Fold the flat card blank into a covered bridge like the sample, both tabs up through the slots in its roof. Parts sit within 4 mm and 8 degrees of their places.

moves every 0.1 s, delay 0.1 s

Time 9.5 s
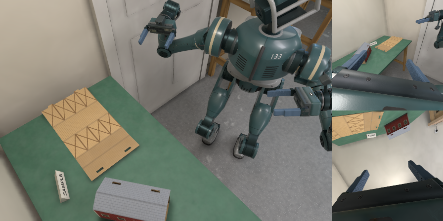C554 R487662450463519409591487461110e501724520 L587659372403523510518535592110e670715368

hold
B500500496
B502499486
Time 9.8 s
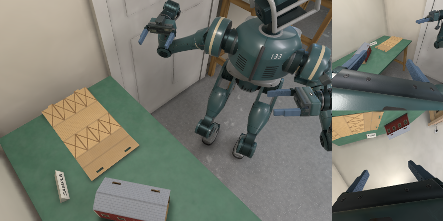C554 R487662450463519409591487461110e501724520 L587659372403523511518535592110e670715368

B504498472
B505498458
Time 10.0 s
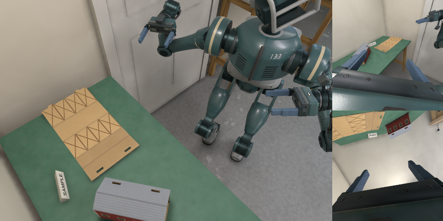C554 R487662453461519410590487458110e501724522 L584659372404523513520535592110e668715367

B506497445
B508496435
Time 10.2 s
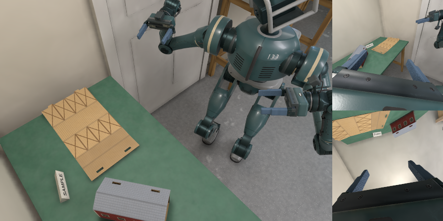C554 R485662458457520412588487454110e503724528 L578659373404523517525535591110e661715364

B509496429
B509496425
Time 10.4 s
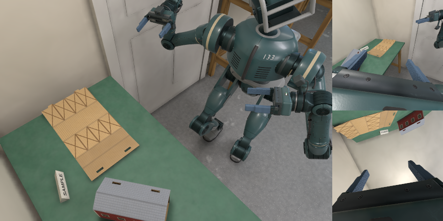C554 R482662473447519418582487444110e507724537 L565659377407523529535535587110e649715359

B509495423
B509495424
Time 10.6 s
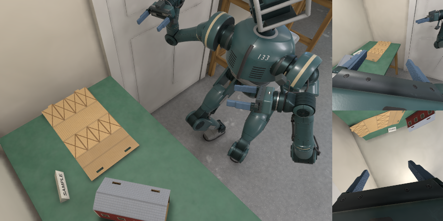C554 R481662483440520422577487437110e512724547 L556659380410523536542535584110e635715355

B509496429
B508496436
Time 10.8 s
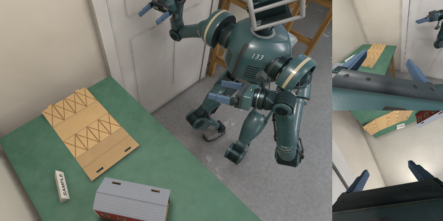C554 R481662500430519431567487427110e519724557 L540659388416523549554535577110e619715352

B507497445
B505497458
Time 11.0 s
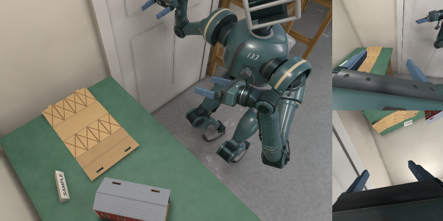C554 R482662511424519438561487422110e526724564 L531659394420523556561535572110e605715351

B503498471
B501499485
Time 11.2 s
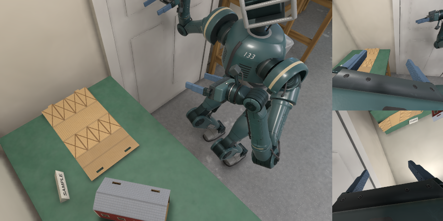C554 R484662518421519442556487418110e531724569 L526659399424523560564535568110e596715352

hold
hold
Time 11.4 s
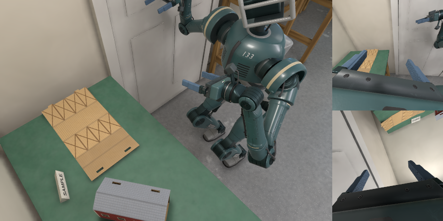C554 R484662520420519444555487417110e533724572 L525659400425523562566535567110e592715352

hold
hold
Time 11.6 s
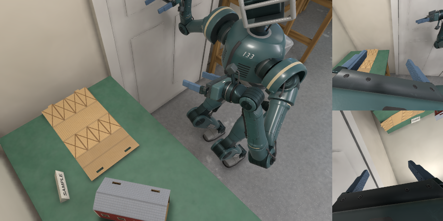C554 R484662520420519444555487417110e533724571 L525659400425523562565535567110e593715352

R500501492498495495500 L499502500507503495500
R499503482496489490500 L497503500514506489500
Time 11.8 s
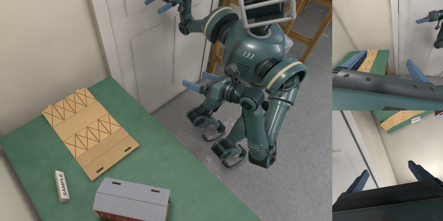C554 R484662520420520443555486418110e533724571 L525659400425523562566534567110e593715352

R499504472494484485500 L495505499522510483500
R500505466492481482500 L495506500528513479500
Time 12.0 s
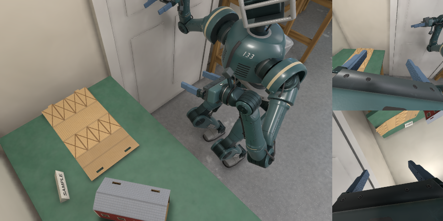C554 R484663515428524435561479424110e532722572 L524660400431522569572519567110e592716353

R501506461490480479500 L494506500533514475500
R501507460487480478500 L494505499536515473500
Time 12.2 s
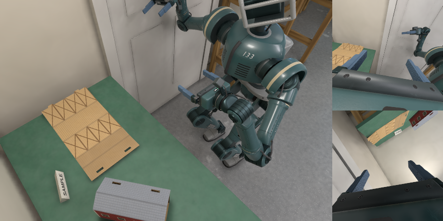C554 R484664507442529424567465435110e531719574 L523662400441516579579492560110e590719355

R500507461485482477500 L493504498536514472500e492519518
R498507464482485477500 L491504497536513472496e493520520
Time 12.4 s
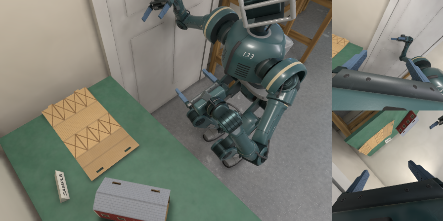C554 R484666499458530414568448449110e529716574 L522663400452505588580461546110e589722358

R496508467480487477500 L489503496536511471500e497520518
R494509471478489476500 L487503495536509469492e502519516
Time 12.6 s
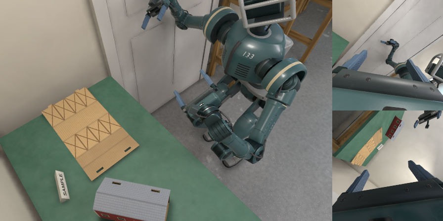C554 R484667492472524407562431463110e528716574 L520663399460490591573436525106e587726362

R492509475476491475500 L484504493535508467500e505517513
R490508479474492475497 L482504492534507466494e507515511
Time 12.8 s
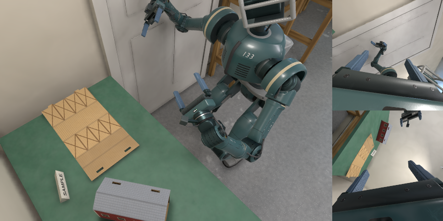C554 R482669486483512402551416480110e528719571 L517664398462476589556417502102e587730365

R488508482472493474500 L480504492533505466500e510515509
R485508484470494473500 L480504492533504466494e512513506
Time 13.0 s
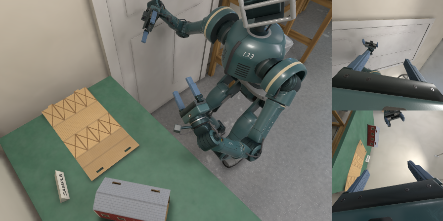C554 R481670483488500401539408495107e529726567 L514665396459467585540410484096e589733367

R483508485469495473500 L480505492533504466500e514511504
R480507486467496472497 L480506491535505466492
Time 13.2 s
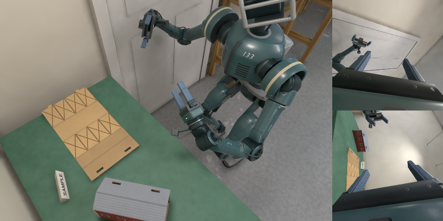C554 R477672478491476403515404523107e530734559 L509666394450457575510411456090e591736369

R477507487466498471500 L480506492536505468500
R473509488465499470500 L481507493537506469491
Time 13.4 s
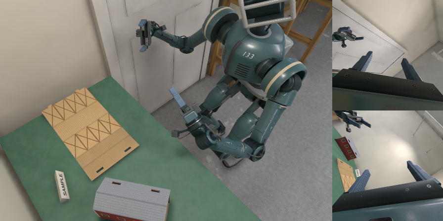C554 R473673476488460409500408540104e533743550 L505667393444453568493420440082e594738369

R469510488466500469500 L482508494537506472500
R466511487466501467497 L482511494538507474490
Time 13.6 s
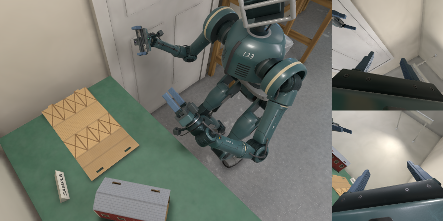C554 R468675474478442422481424562104e538750538 L501668392435450558475443422073e598738369

R463513488467503465500 L481514495538507476500
R461516489468504464500 L480516495537506477490
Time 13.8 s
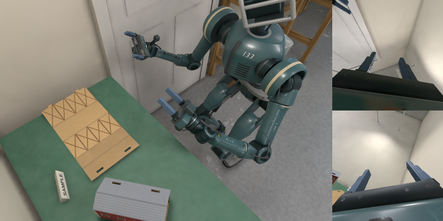C554 R459678471458430442463455581101e542754526 L497671390426449544460479411063e600738367

R461519491469503463500 L478518494537504479500
R462522492470501462496 L477518493537501481491
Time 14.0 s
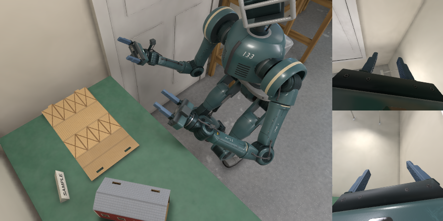C554 R450681469439432460457486589101e545756514 L492675390420451534456510411054e602737365

R462526493471498462500 L475519491536497483500
R463529494472496462500 L474518489536492484492e485490496
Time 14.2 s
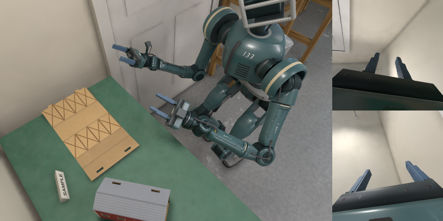C554 R444684467426440470457509590097e547756505 L489677388415454525458533415045e602735363

R464530493472491462500 L474518489536487484500
R464530492473487462500 L477517491535484483494
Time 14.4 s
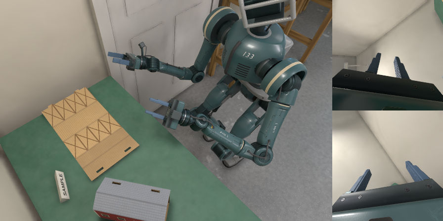C554 R435692466410461480462546580097e544754500 L482682386408462504471564429038e599733362

R463529492475483463500 L479521495534481479500
R464528491477480464497 L480524497534478476497e452496531
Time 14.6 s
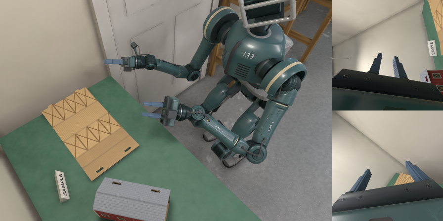C554 R427698464405482475470570565097e538752501 L477686384404475485487582445032e593732364

R465528493480478466500 L482526498533476475500e446492540
R466527495482478468500 L483527498533475475500e445486546
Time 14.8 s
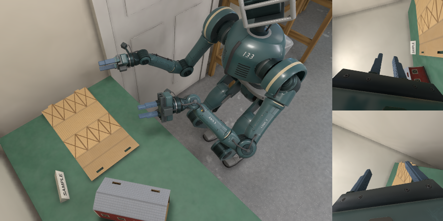C554 R421702462406496466478582552094e528749507 L474690384405492470505592460028e583732370

R467525498485481474500 L485525497530475477500e450480546
R469523500486484480500 L486522496526476481500e457474541
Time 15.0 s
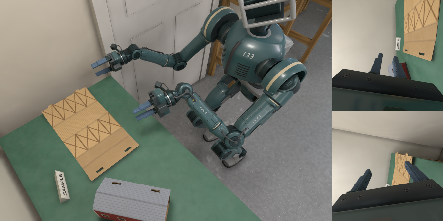C554 R412709461416514448494593535094e519743514 L469696383415523452531595492028e572729380

R473522499489489487500 L488517495518480487500
R479519498493493493500 L490512494511485492500
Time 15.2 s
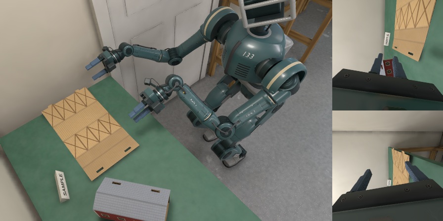C554 R406714461424519438503597526094e513737518 L466701382428542445542590514028e563724389

R488512497497497497500 L495506495505492496500
L498502498502497499500
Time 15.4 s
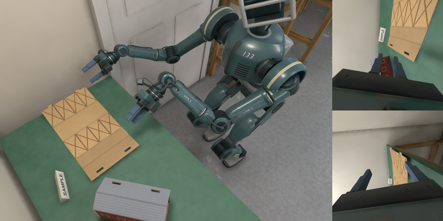C554 R402718460428520434506597522094e509734518 L464703381436549441544586524028e558720393

hold
hold
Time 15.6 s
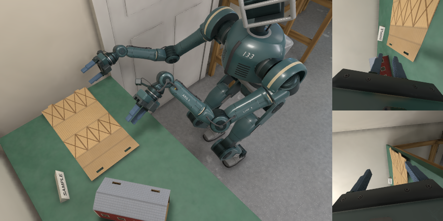C554 R402718460428520434506597522094e509733518 L464703381436550441544586525028e557719394

R494508498
R489514496500501500500
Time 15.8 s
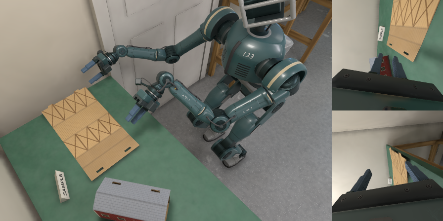C554 R402718460428520434506597522094e509733518 L464703381436550441544586525028e557719394

R488516494
R491511493
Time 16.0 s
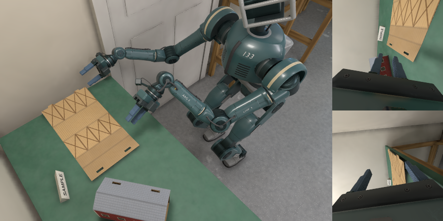C554 R399722459427520434507597522094e508733517 L464703381436550441544586525028e557719394

R492507492
R492504492
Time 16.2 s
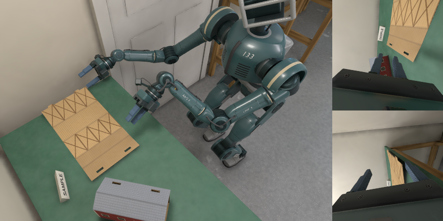C554 R397723457427519434506597521093e507732515 L464703381436549441544586525028e557719394

R491504490
R490503490
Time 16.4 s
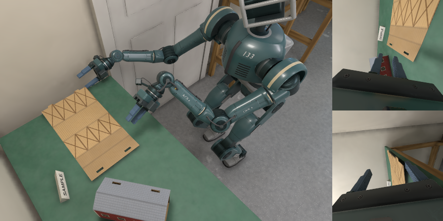C554 R396723456427519434507597521093e506730513 L465703381436549441544586525028e557719394

R492500492
R496497497500500500460
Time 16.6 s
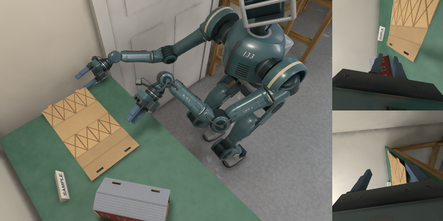C554 R394723454427520434507597522093e505728511 L464703381436549441544586525028e557719394

R498494499500500500460
R498492500501500500460
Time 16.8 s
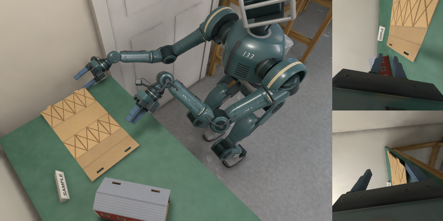C554 R393723454427520434507597522093e504727511 L464703381436550441544586525028e557719394

R498492500501500499460
R497493500501500499460
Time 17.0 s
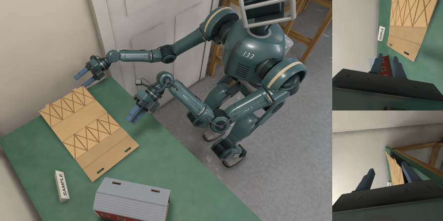C554 R393721454427521435507597523071e503726510 L464703381436550441544586525028e557719394

R497493499501500499460
R497492499502500498460
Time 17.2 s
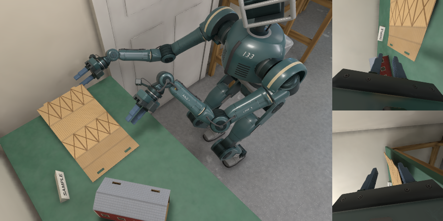C554 R392720454427521435508597523057e502725510 L464703381436550441544586525028e557719394

R498492499502500498460
R497492499502500497461
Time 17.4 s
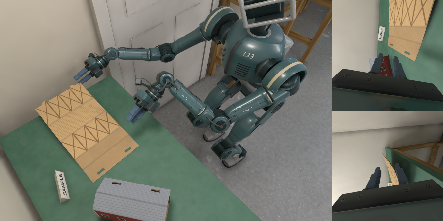C554 R391718453428524435510596525035e501723510 L464703381436549441544586525028e557719394

R496492498504500496500
R496490498506500494500
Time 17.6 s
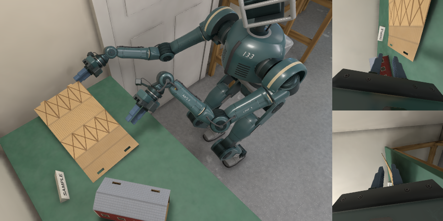C554 R391717453428526435511596526021e500722510 L464703381436549441544586525028e557719394

R496488497507500493500
R494485496507500492500
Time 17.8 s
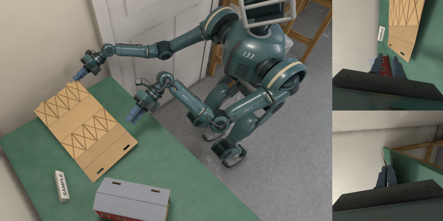C554 R390714452430533437516594531002e498718509 L464703381436549441544586525028e557719394

R493484494507500492500
R494484494507500493500
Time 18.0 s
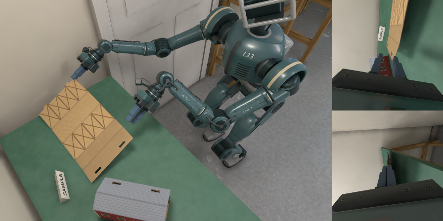C554 R388711452432540439522591535001e496712507 L464703381436549441544586525028e557719394

R495487495506500494500
R496491496504500496500
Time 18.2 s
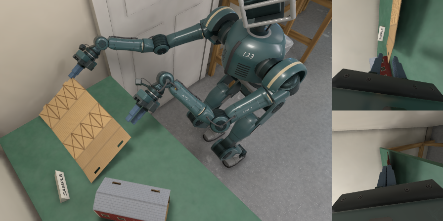C554 R387708450434546441526588540001e493705504 L464703381436549441544586525028e557719394

R498495498
hold
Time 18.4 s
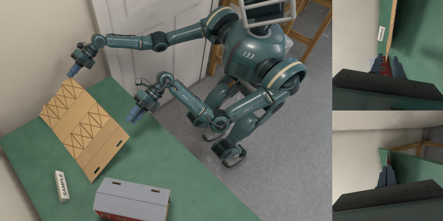C554 R387707450435549442528587541001e492699502 L464703381436549441544586525028e557719394

R500500500
hold
L499501498500500500497
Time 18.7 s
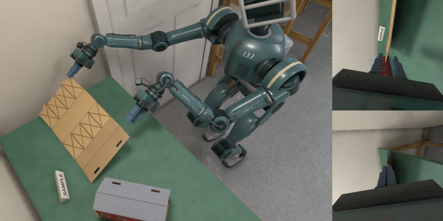C554 R386706450435549442528586542001e492698502 L464703381436550441544586525028e557719394

L494507492499500500500
L487513485
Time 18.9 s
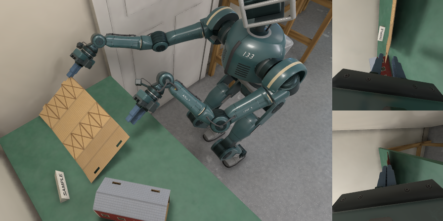C554 R386706450435549442528586542001e492698502 L464703381436549441544586525025e557719394

L481517481499499500500
L479516480499499500495
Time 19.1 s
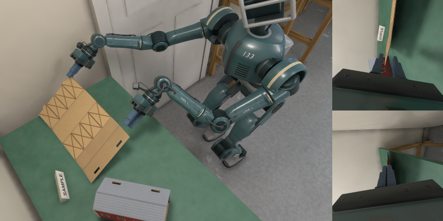C554 R386706450435549442528586542001e492698502 L461707377436549440544586524025e558719394

L481515482500500500500
L484512485500501500480
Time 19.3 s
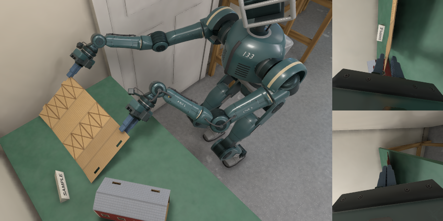C554 R386706450435549442528586542001e492698502 L457709374437549440544586524020e557717394

L490507491
R500500500500500499513 L496503497
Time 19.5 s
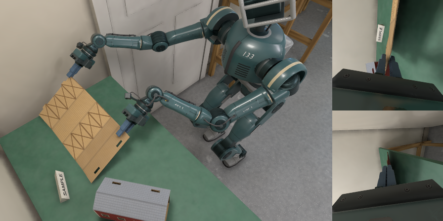C554 R386706450435549442528586542001e492698502 L454712370437549440544586524012e556716394

hold
L500500500
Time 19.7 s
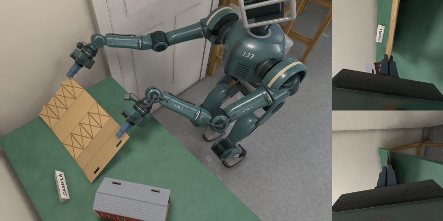C554 R386706450435549442529586542007e492698502 L453713369437549440544586524001e556715394

hold
R501501498
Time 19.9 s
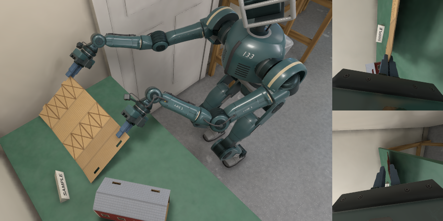C554 R386706450435550442529586542014e492698502 L453713369437549440544586524001e556716394

R507504488
R513507476500499501500
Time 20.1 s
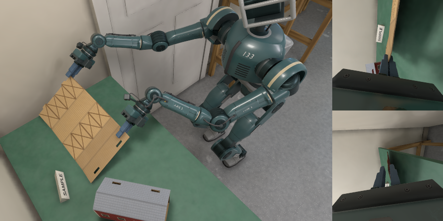C554 R387706449436550442529586542014e492698502 L453713369437549440544586524001e556716394

R518510467
R519511465499499500500
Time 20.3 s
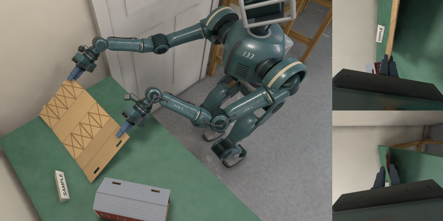C554 R390708443436549441528586542014e493701501 L453713369437549440544586524001e556716394

R516509472
R511506480500499500486
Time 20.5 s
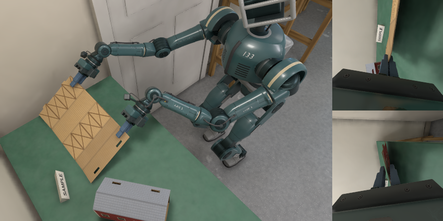C554 R394710436436549441528587541014e495705498 L453713369437549440544586524001e556716393

R506503489
R503502495500500500500
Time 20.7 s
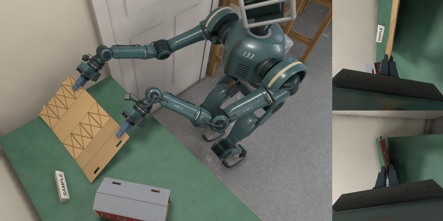C554 R396711432436549440528587542003e496706496 L453713369437549440544586524001e556716393

hold
R501500499
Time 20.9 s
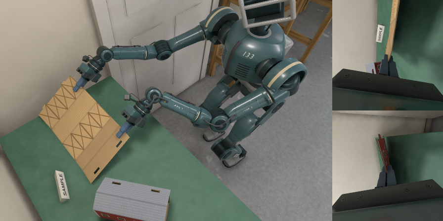C554 R396712432436549440528587542001e496707496 L453713369437549440544586524001e556716393

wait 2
R508500507 L507500509
R516500514500500501500 L514497515e505509499
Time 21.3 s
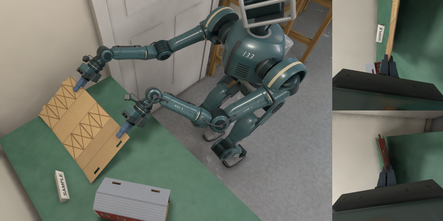C554 R396712432436549440528587542001e496707496 L453713369437549440544586524001e556716393

R518499516503497504500 L510485515495503496500e500498497
R516497512507495506500 L501471508491507491500
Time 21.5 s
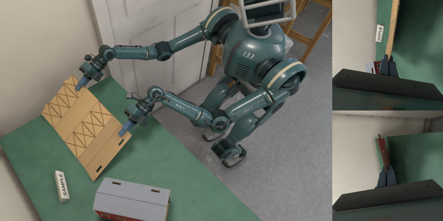C554 R399712435436549440527587542001e497712499 L456713372437549440544586524001e557718393

R514496509509493508500 L493465506489509489500
R512497507509493508500 L489466508488509488500
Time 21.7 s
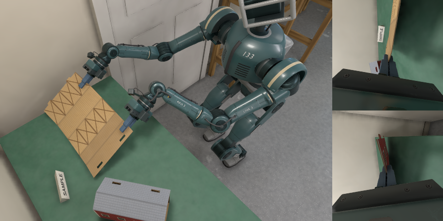C554 R402711437436548440523586545001e498715503 L457709373437549440548586518001e556715392

R510497505509493508500 L486469509488509488500
R509497502509493508500 L485473508488509488500
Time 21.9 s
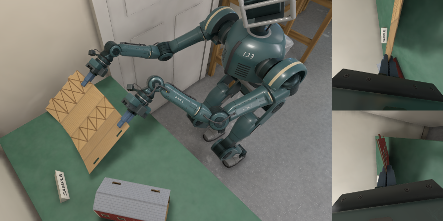C554 R405711440436549441515584553001e498717506 L454700374437549440558581505001e553709392

R507497497508494507500e498499508 L484477506488510488500
R505498494508494507500 L483480504488510488500
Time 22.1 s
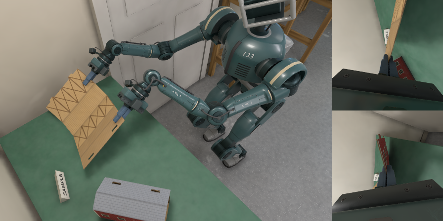C554 R406710441436549441510582557001e498718508 L452695375437549440563578497001e550702394

R505498492508494507500 L484483504488509488500
R506497491508494506500 L486486503488509488500
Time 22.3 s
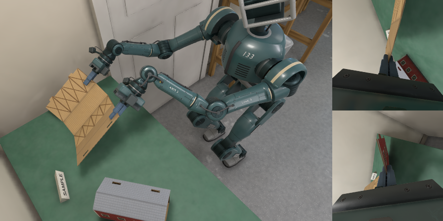C554 R407710440436549441502578563001e498717509 L448689376437549440570570483001e549696395

R507497490507494506500 L489490502489509487500
R508498488507494506500 L491492500489509487500
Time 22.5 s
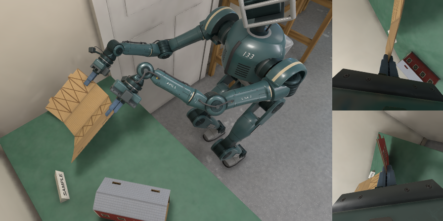C554 R408709439436549441496574567001e498717509 L445686376437549440574562473001e547690397

R509499488507494505500 L494494500489509487500
R509499487507494505500 L496496498489509487500
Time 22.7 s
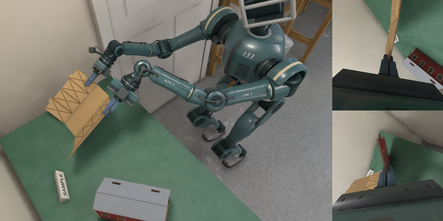C554 R409709437436549441490571570001e498717509 L444683376437549440576553462001e546685398

R510499486506495505500 L499498497489509487500
R511499486506495504500 L502500496489509487500
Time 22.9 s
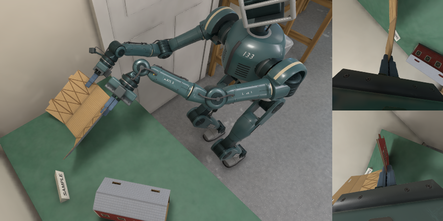C554 R410708435436549441485567573001e498716509 L443681375436549440577543453001e546683399

R511499486506495504500 L505502495489509486500
R511500486505495504500 L507503493488509486500
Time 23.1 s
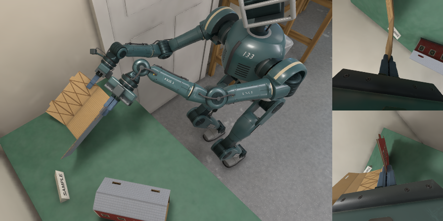C554 R412708433436549442480563575001e498716508 L443680374436548440577533445001e547682398

R512500485505495504500 L509505492489509486500
R512500485505495503500 L512506490489509486500e507505480
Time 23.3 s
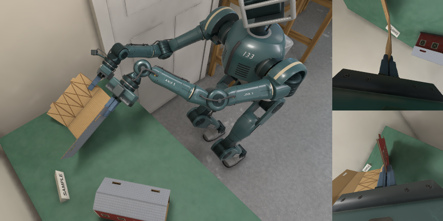C554 R414707430436549441476560576001e498716508 L444680373436548440575521437001e547683395

R512499485504496503500 L514508489489509487500e508509478
R512499486504496503500 L516509488488509487500e509512478
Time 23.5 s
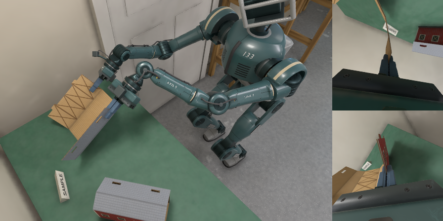C554 R417707427436550441472557578001e498716507 L447681371436549440571509431001e548685391

R512499486504496503500 L516510488488509486500e510510479
R512499486504496503500 L517509488488509486500e511510480
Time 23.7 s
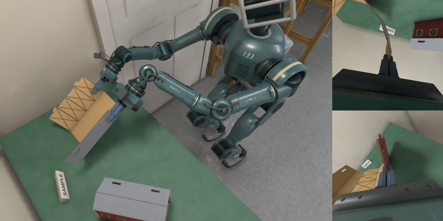C554 R419707424436550441469554579001e498717505 L450682369436548440567497426001e551688386

R512500486504497503500 L517510488488509487500e512510479
R512499487504497503500 L517510488489509487500
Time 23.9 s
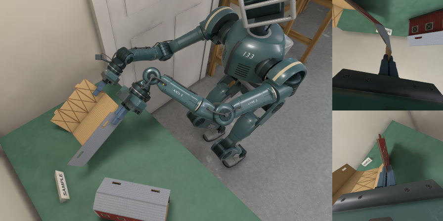C554 R422707422436550441467551579001e498716504 L453684366436549440561484422001e553690381

R512499487504497503500 L516509489488509487500
R512499487503496504500 L516509489488509487500
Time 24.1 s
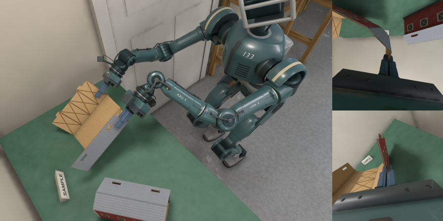C554 R424707419436550441464548580001e498717503 L457686364436549441553473420001e556692377

R512500487503496504500 L516509489488509487500
R512499487504497503500 L515509490488508487500
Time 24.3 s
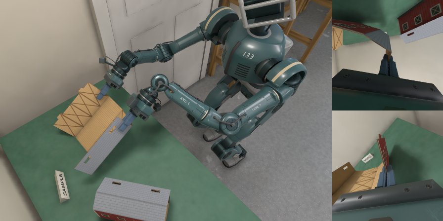C554 R427707416436550441461545580001e499717501 L460687362436549441545462419001e558694373

R511498487503497503500 L514509491488508487500
R511499487503497503500 L513508491488509487500
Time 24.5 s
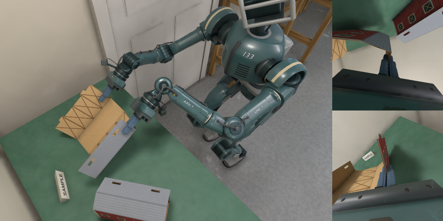C554 R429706413436550441459542581001e499716500 L463689360436549441536451420001e561695369

R512500487503497503500 L510507492488509487500
R512500488503497503500 L507504495488508488500
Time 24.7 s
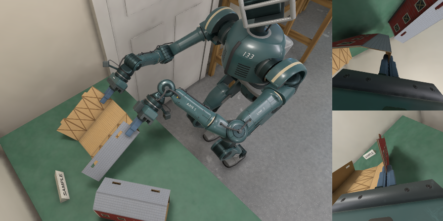C554 R431706411437550441457541581001e499716498 L465690359436549441528444422001e564695366

R511500489 L499501501488508488500
R511500489 L492499506488508487500
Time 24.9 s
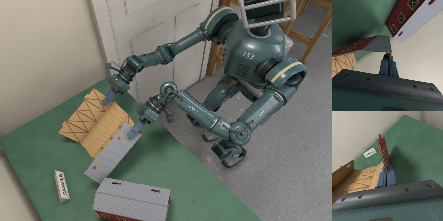C554 R434706408436550442455537581001e500716497 L468691357436549441516433427001e566695364

R512501488499499499500 L491501508488509487500
R512501487499500498500 L493504509488509487500
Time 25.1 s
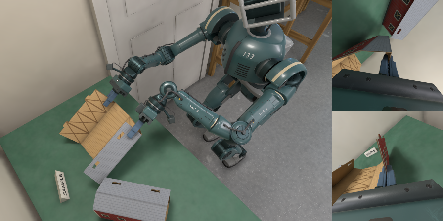C554 R435706406436550442454536581001e500716496 L467691358436549441505426433001e565693364

R511501487 L496504505489508487500
R510501489500498499500 L495500504489508487500
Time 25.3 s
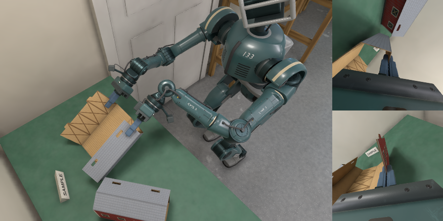C554 R437706404435549442455537581001e501717494 L465691359436549441494420440001e564692364

R509501490503497501500 L491495504488508488500
R509500490505495504500 L484489506488508488500
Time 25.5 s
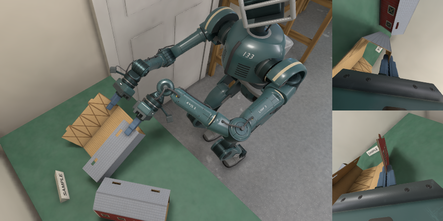C554 R439706402436549442455537581001e501717493 L465691360436549441483416448001e564690365

R509499490507494506500 L478485509489509488500
R508498491508493507500 L474485514488509488500
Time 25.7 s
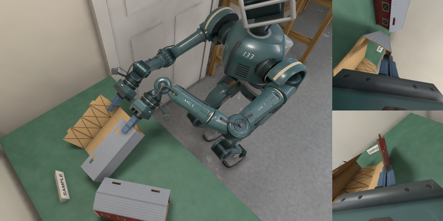C554 R441706400436550442452533581001e501716492 L462689361436549441473414457001e561686367

R508497492509492508500 L471488520488509488500
R507498493509491508500 L468491525488508488500
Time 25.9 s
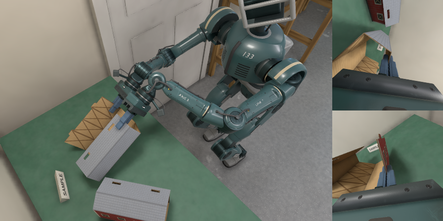C554 R442706398436550442447525581001e501715491 L456686364436550441463413467001e558682372

R505498494508492508500 L470496527489508490500
R504498495507493508500e496493503 L475501526491507492500
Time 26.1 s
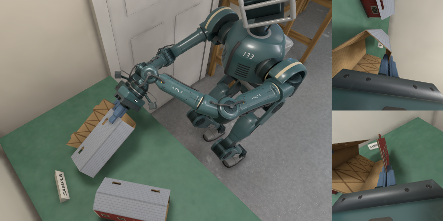C554 R443706397436551442441516579001e500714491 L450683369437550441454414477001e553677381

R503499497506494507500 L480504522493505494500
R502499498504495505500 L484505518495504495500
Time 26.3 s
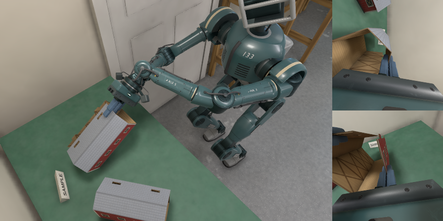C554 R444706396436551442438510577001e500712491 L445683374437550440449416484001e549675390

R502499499502497503500 L491504510
L497502502500501499500
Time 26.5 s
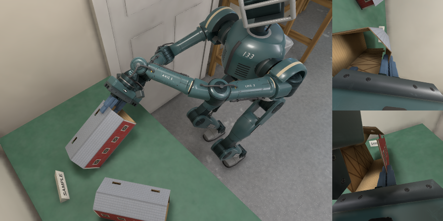C554 R444706395436551442434504575001e499711491 L441684379437550440445417490001e547673398

R501499500
hold
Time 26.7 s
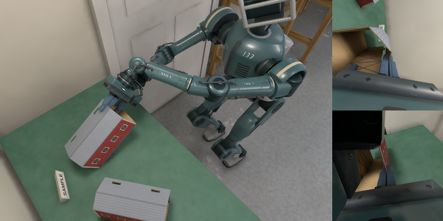C554 R445706395436551442433502575001e499711491 L440684381437550440443418491001e547673400

L499502499500500500500
L499503501498502498500
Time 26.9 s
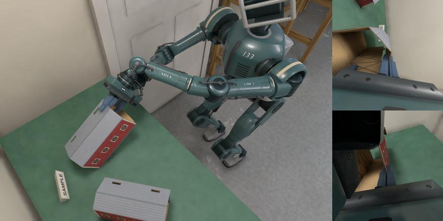C554 R445706395436551442433502575001e499711491 L440684380437550440443418491001e547673400

R501499500499499501500 L498503501496504496500
L499504501495504495500
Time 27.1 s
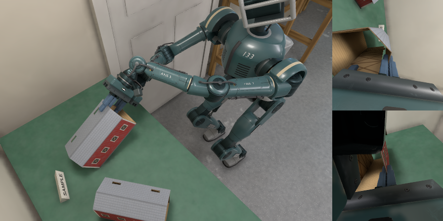C554 R445706395436551442433502574001e499711491 L440684381437550440442419493001e547673400

L500504500496504495500
L501505499496503496500
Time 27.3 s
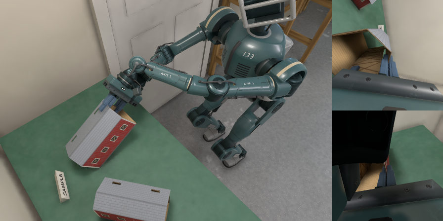C554 R445706395436551442433501574001e499711491 L440685381437550440439421499001e546673400

L502504499497503497500
R500499501500499501500 L501504498497503497500
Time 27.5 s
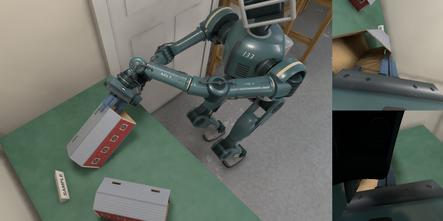C554 R445706395436551442433501574001e499711491 L440685381437550440437422502001e547673400

L501503498498502497500
L501503498498502498500
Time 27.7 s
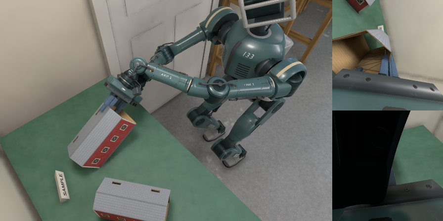C554 R445706395437551442433500574001e499711491 L441686381437550440435424506001e547674399

hold
L501504499500501499500
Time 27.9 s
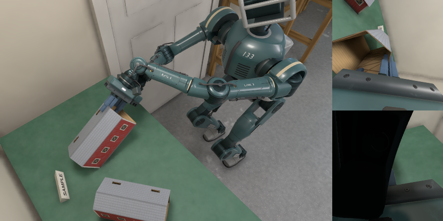C554 R445706395437551442433500574001e499711491 L441686381437549440434425508001e547674398

L501505500
hold
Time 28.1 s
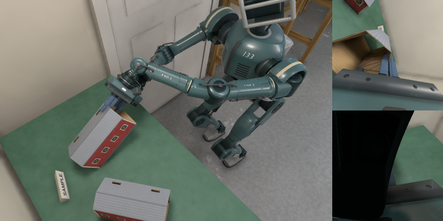C554 R445706395436551442433500574001e499711491 L441686382437549440434425508001e547674398

hold
hold
R500500500500500500500
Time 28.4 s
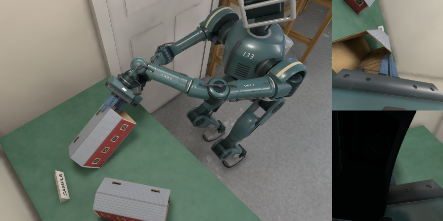C554 R445706395436551442433500574001e499711491 L441686382437549440434425508001e547675397

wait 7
R500500500500500500521
hold
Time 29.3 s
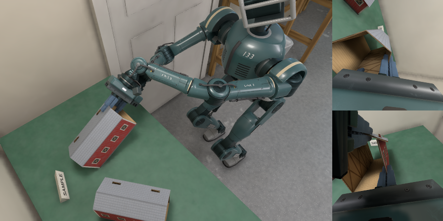C554 R445706395436551442433500574001e499711491 L441686382437549440434425508001e547675397

hold
hold
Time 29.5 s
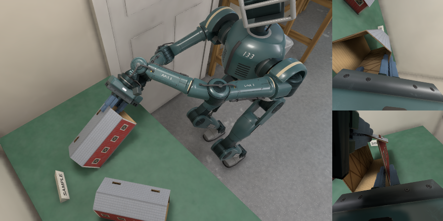C554 R445705395436550442433500574017e499711491 L441687382437549440434425508001e547675397

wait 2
R500500501
R505496505
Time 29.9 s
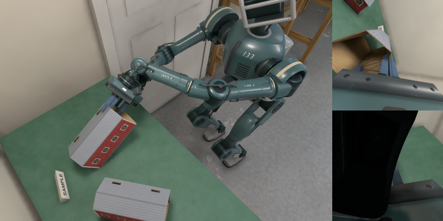C554 R445705395436550442433500574022e499711491 L441687382437549440434425509001e547675397

R510492510499499500500
R514488513
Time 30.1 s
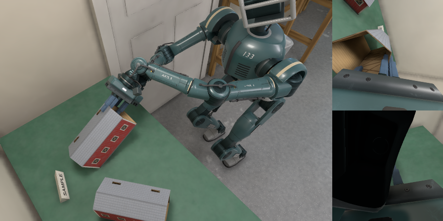C554 R446705396436550442433500574022e499711492 L441687382437549440434425509001e547675397

R514487517500500500500
R508486526
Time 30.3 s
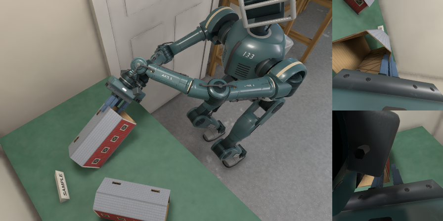C554 R448703398437550441432501574022e498712495 L441687382437549440434425509001e547675397

R499488534 L501504500500500500500
R487492538 L505505503498500502500
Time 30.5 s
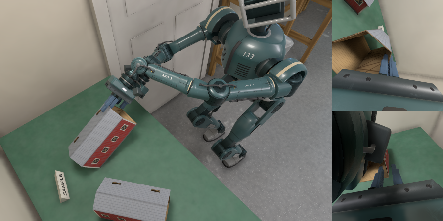C554 R451700402436550441432501574022e498712498 L441687382437549440434425509001e547675397

R477496537 L510508508496500505500
R472499535 L515511513493499509500
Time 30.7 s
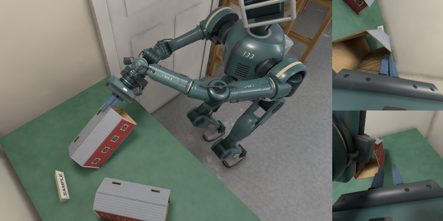C554 R450698409436550441432501574022e496713504 L441687382436548440434425510001e547676395

R471500534 L518515517491499511500
R470502534 L519518518490500512500
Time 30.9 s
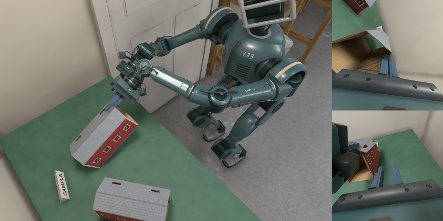C554 R444697419436550441432501574022e496713510 L445689385434540437440421514001e549680390

R471502533 L519522517489500512500
R475502528e499495522 L518525516489500513500
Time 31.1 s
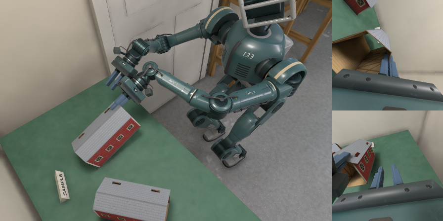C554 R438697426437550441432501574022e495713516 L449693389431529434447418520001e550684386

R481501522 L516526515490500512500
R490501512 L513524512491500510500
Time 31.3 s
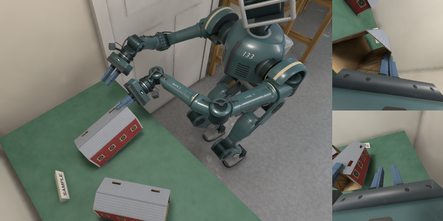C554 R432698432437550441432501574022e495712520 L453698392429517432454415527001e551689384

L510520509493500508500
L507514506495500505500
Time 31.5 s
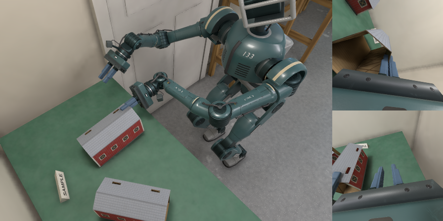C554 R430698435437550441432501574022e495711523 L455703395427507432461414532001e552693384

R500500500 L504508504497500503500
L502504501
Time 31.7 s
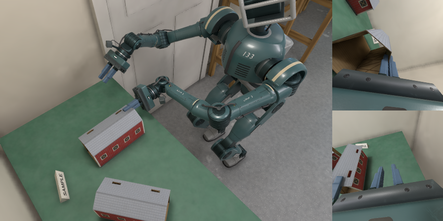C554 R430698435437550441432501574022e495711523 L457707396427501431465414536001e552696385

hold
L500500499500500500500
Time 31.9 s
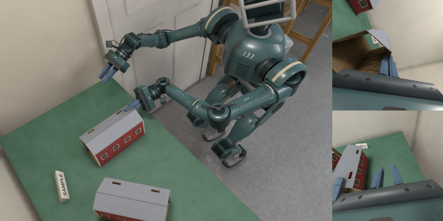C554 R430698435437550441432501574022e495711523 L458708397427500431466414537001e552697385

hold
L500500500500500500521
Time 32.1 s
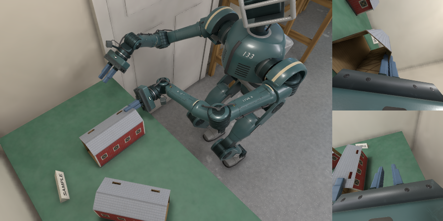C554 R430698435436550441432501574022e495711523 L458708397427500431466414537001e552697385

hold
hold
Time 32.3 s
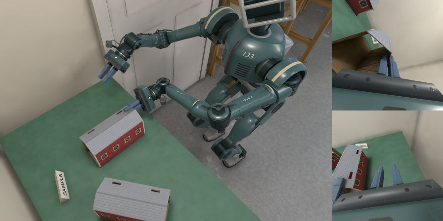C554 R430698435436550441432501574022e495711523 L458708397427500431466414537010e552697385

hold
L501500502
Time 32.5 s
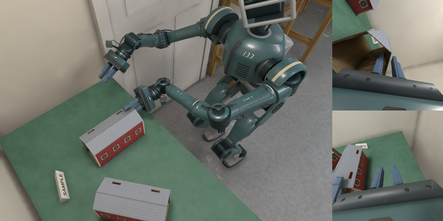C554 R430698435436550441432501574022e495711523 L458708397427500431466414537022e552697385

L507500507
L514499514
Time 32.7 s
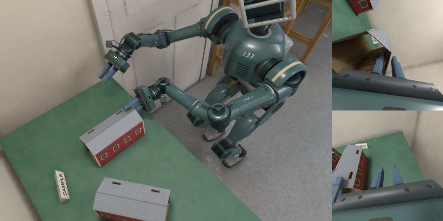C554 R430698435436550441432501574022e495711523 L458708397427500431466414537022e552697385

L522498520
L526495524e499499501
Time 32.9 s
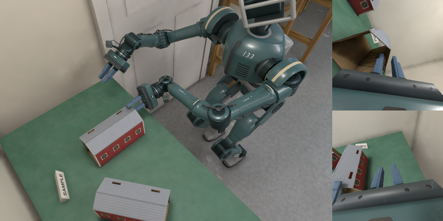C554 R430698435436550441432501574022e495711523 L462707401427500432466414537022e553697385

L527492525e498495502
L525489523
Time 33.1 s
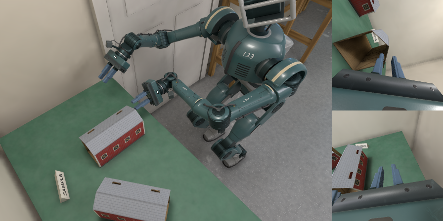C554 R430698435436550441432501574022e495711523 L467706406427500432466414537022e553697385

L520488518
L513489512
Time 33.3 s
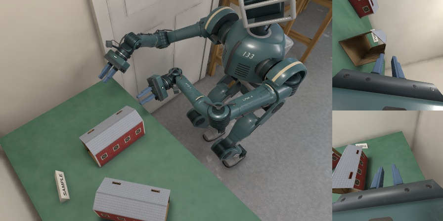C554 R430698435436550441432501574022e495711523 L472704410427500432466414537022e552696385

L506493506
L502498502
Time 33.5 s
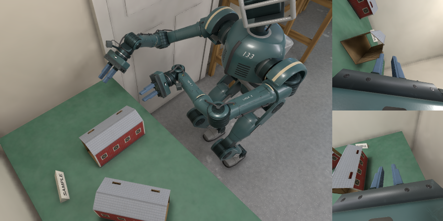C554 R430698435436550441432501574022e495711523 L474702412427500432466414537022e552695386

hold
hold
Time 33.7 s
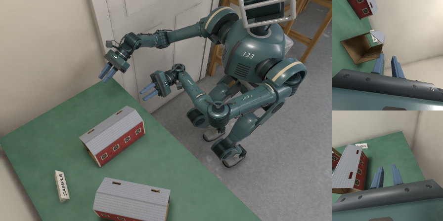C554 R430698435436550441432501574022e495711523 L475701413427500431466414537022e552695386

hold
hold
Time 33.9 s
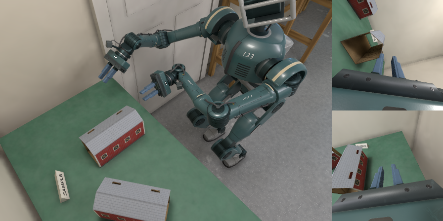C554 R430698435436550441432501574022e495711523 L475701413427500431466414537022e552695386

hold
hold
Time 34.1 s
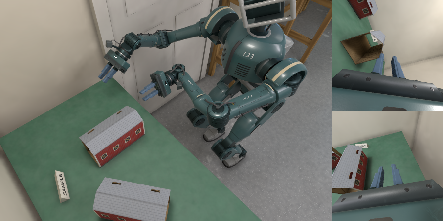C554 R430698435436550441432501574022e495711523 L475701413427500431466414537022e552695386

hold
hold
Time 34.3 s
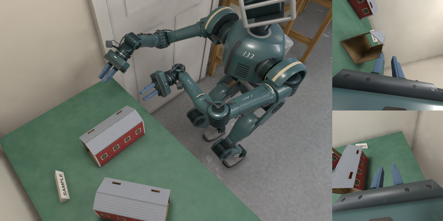C554 R430698435436550441432501574022e495711523 L475702413427500431466414537022e552695386

done
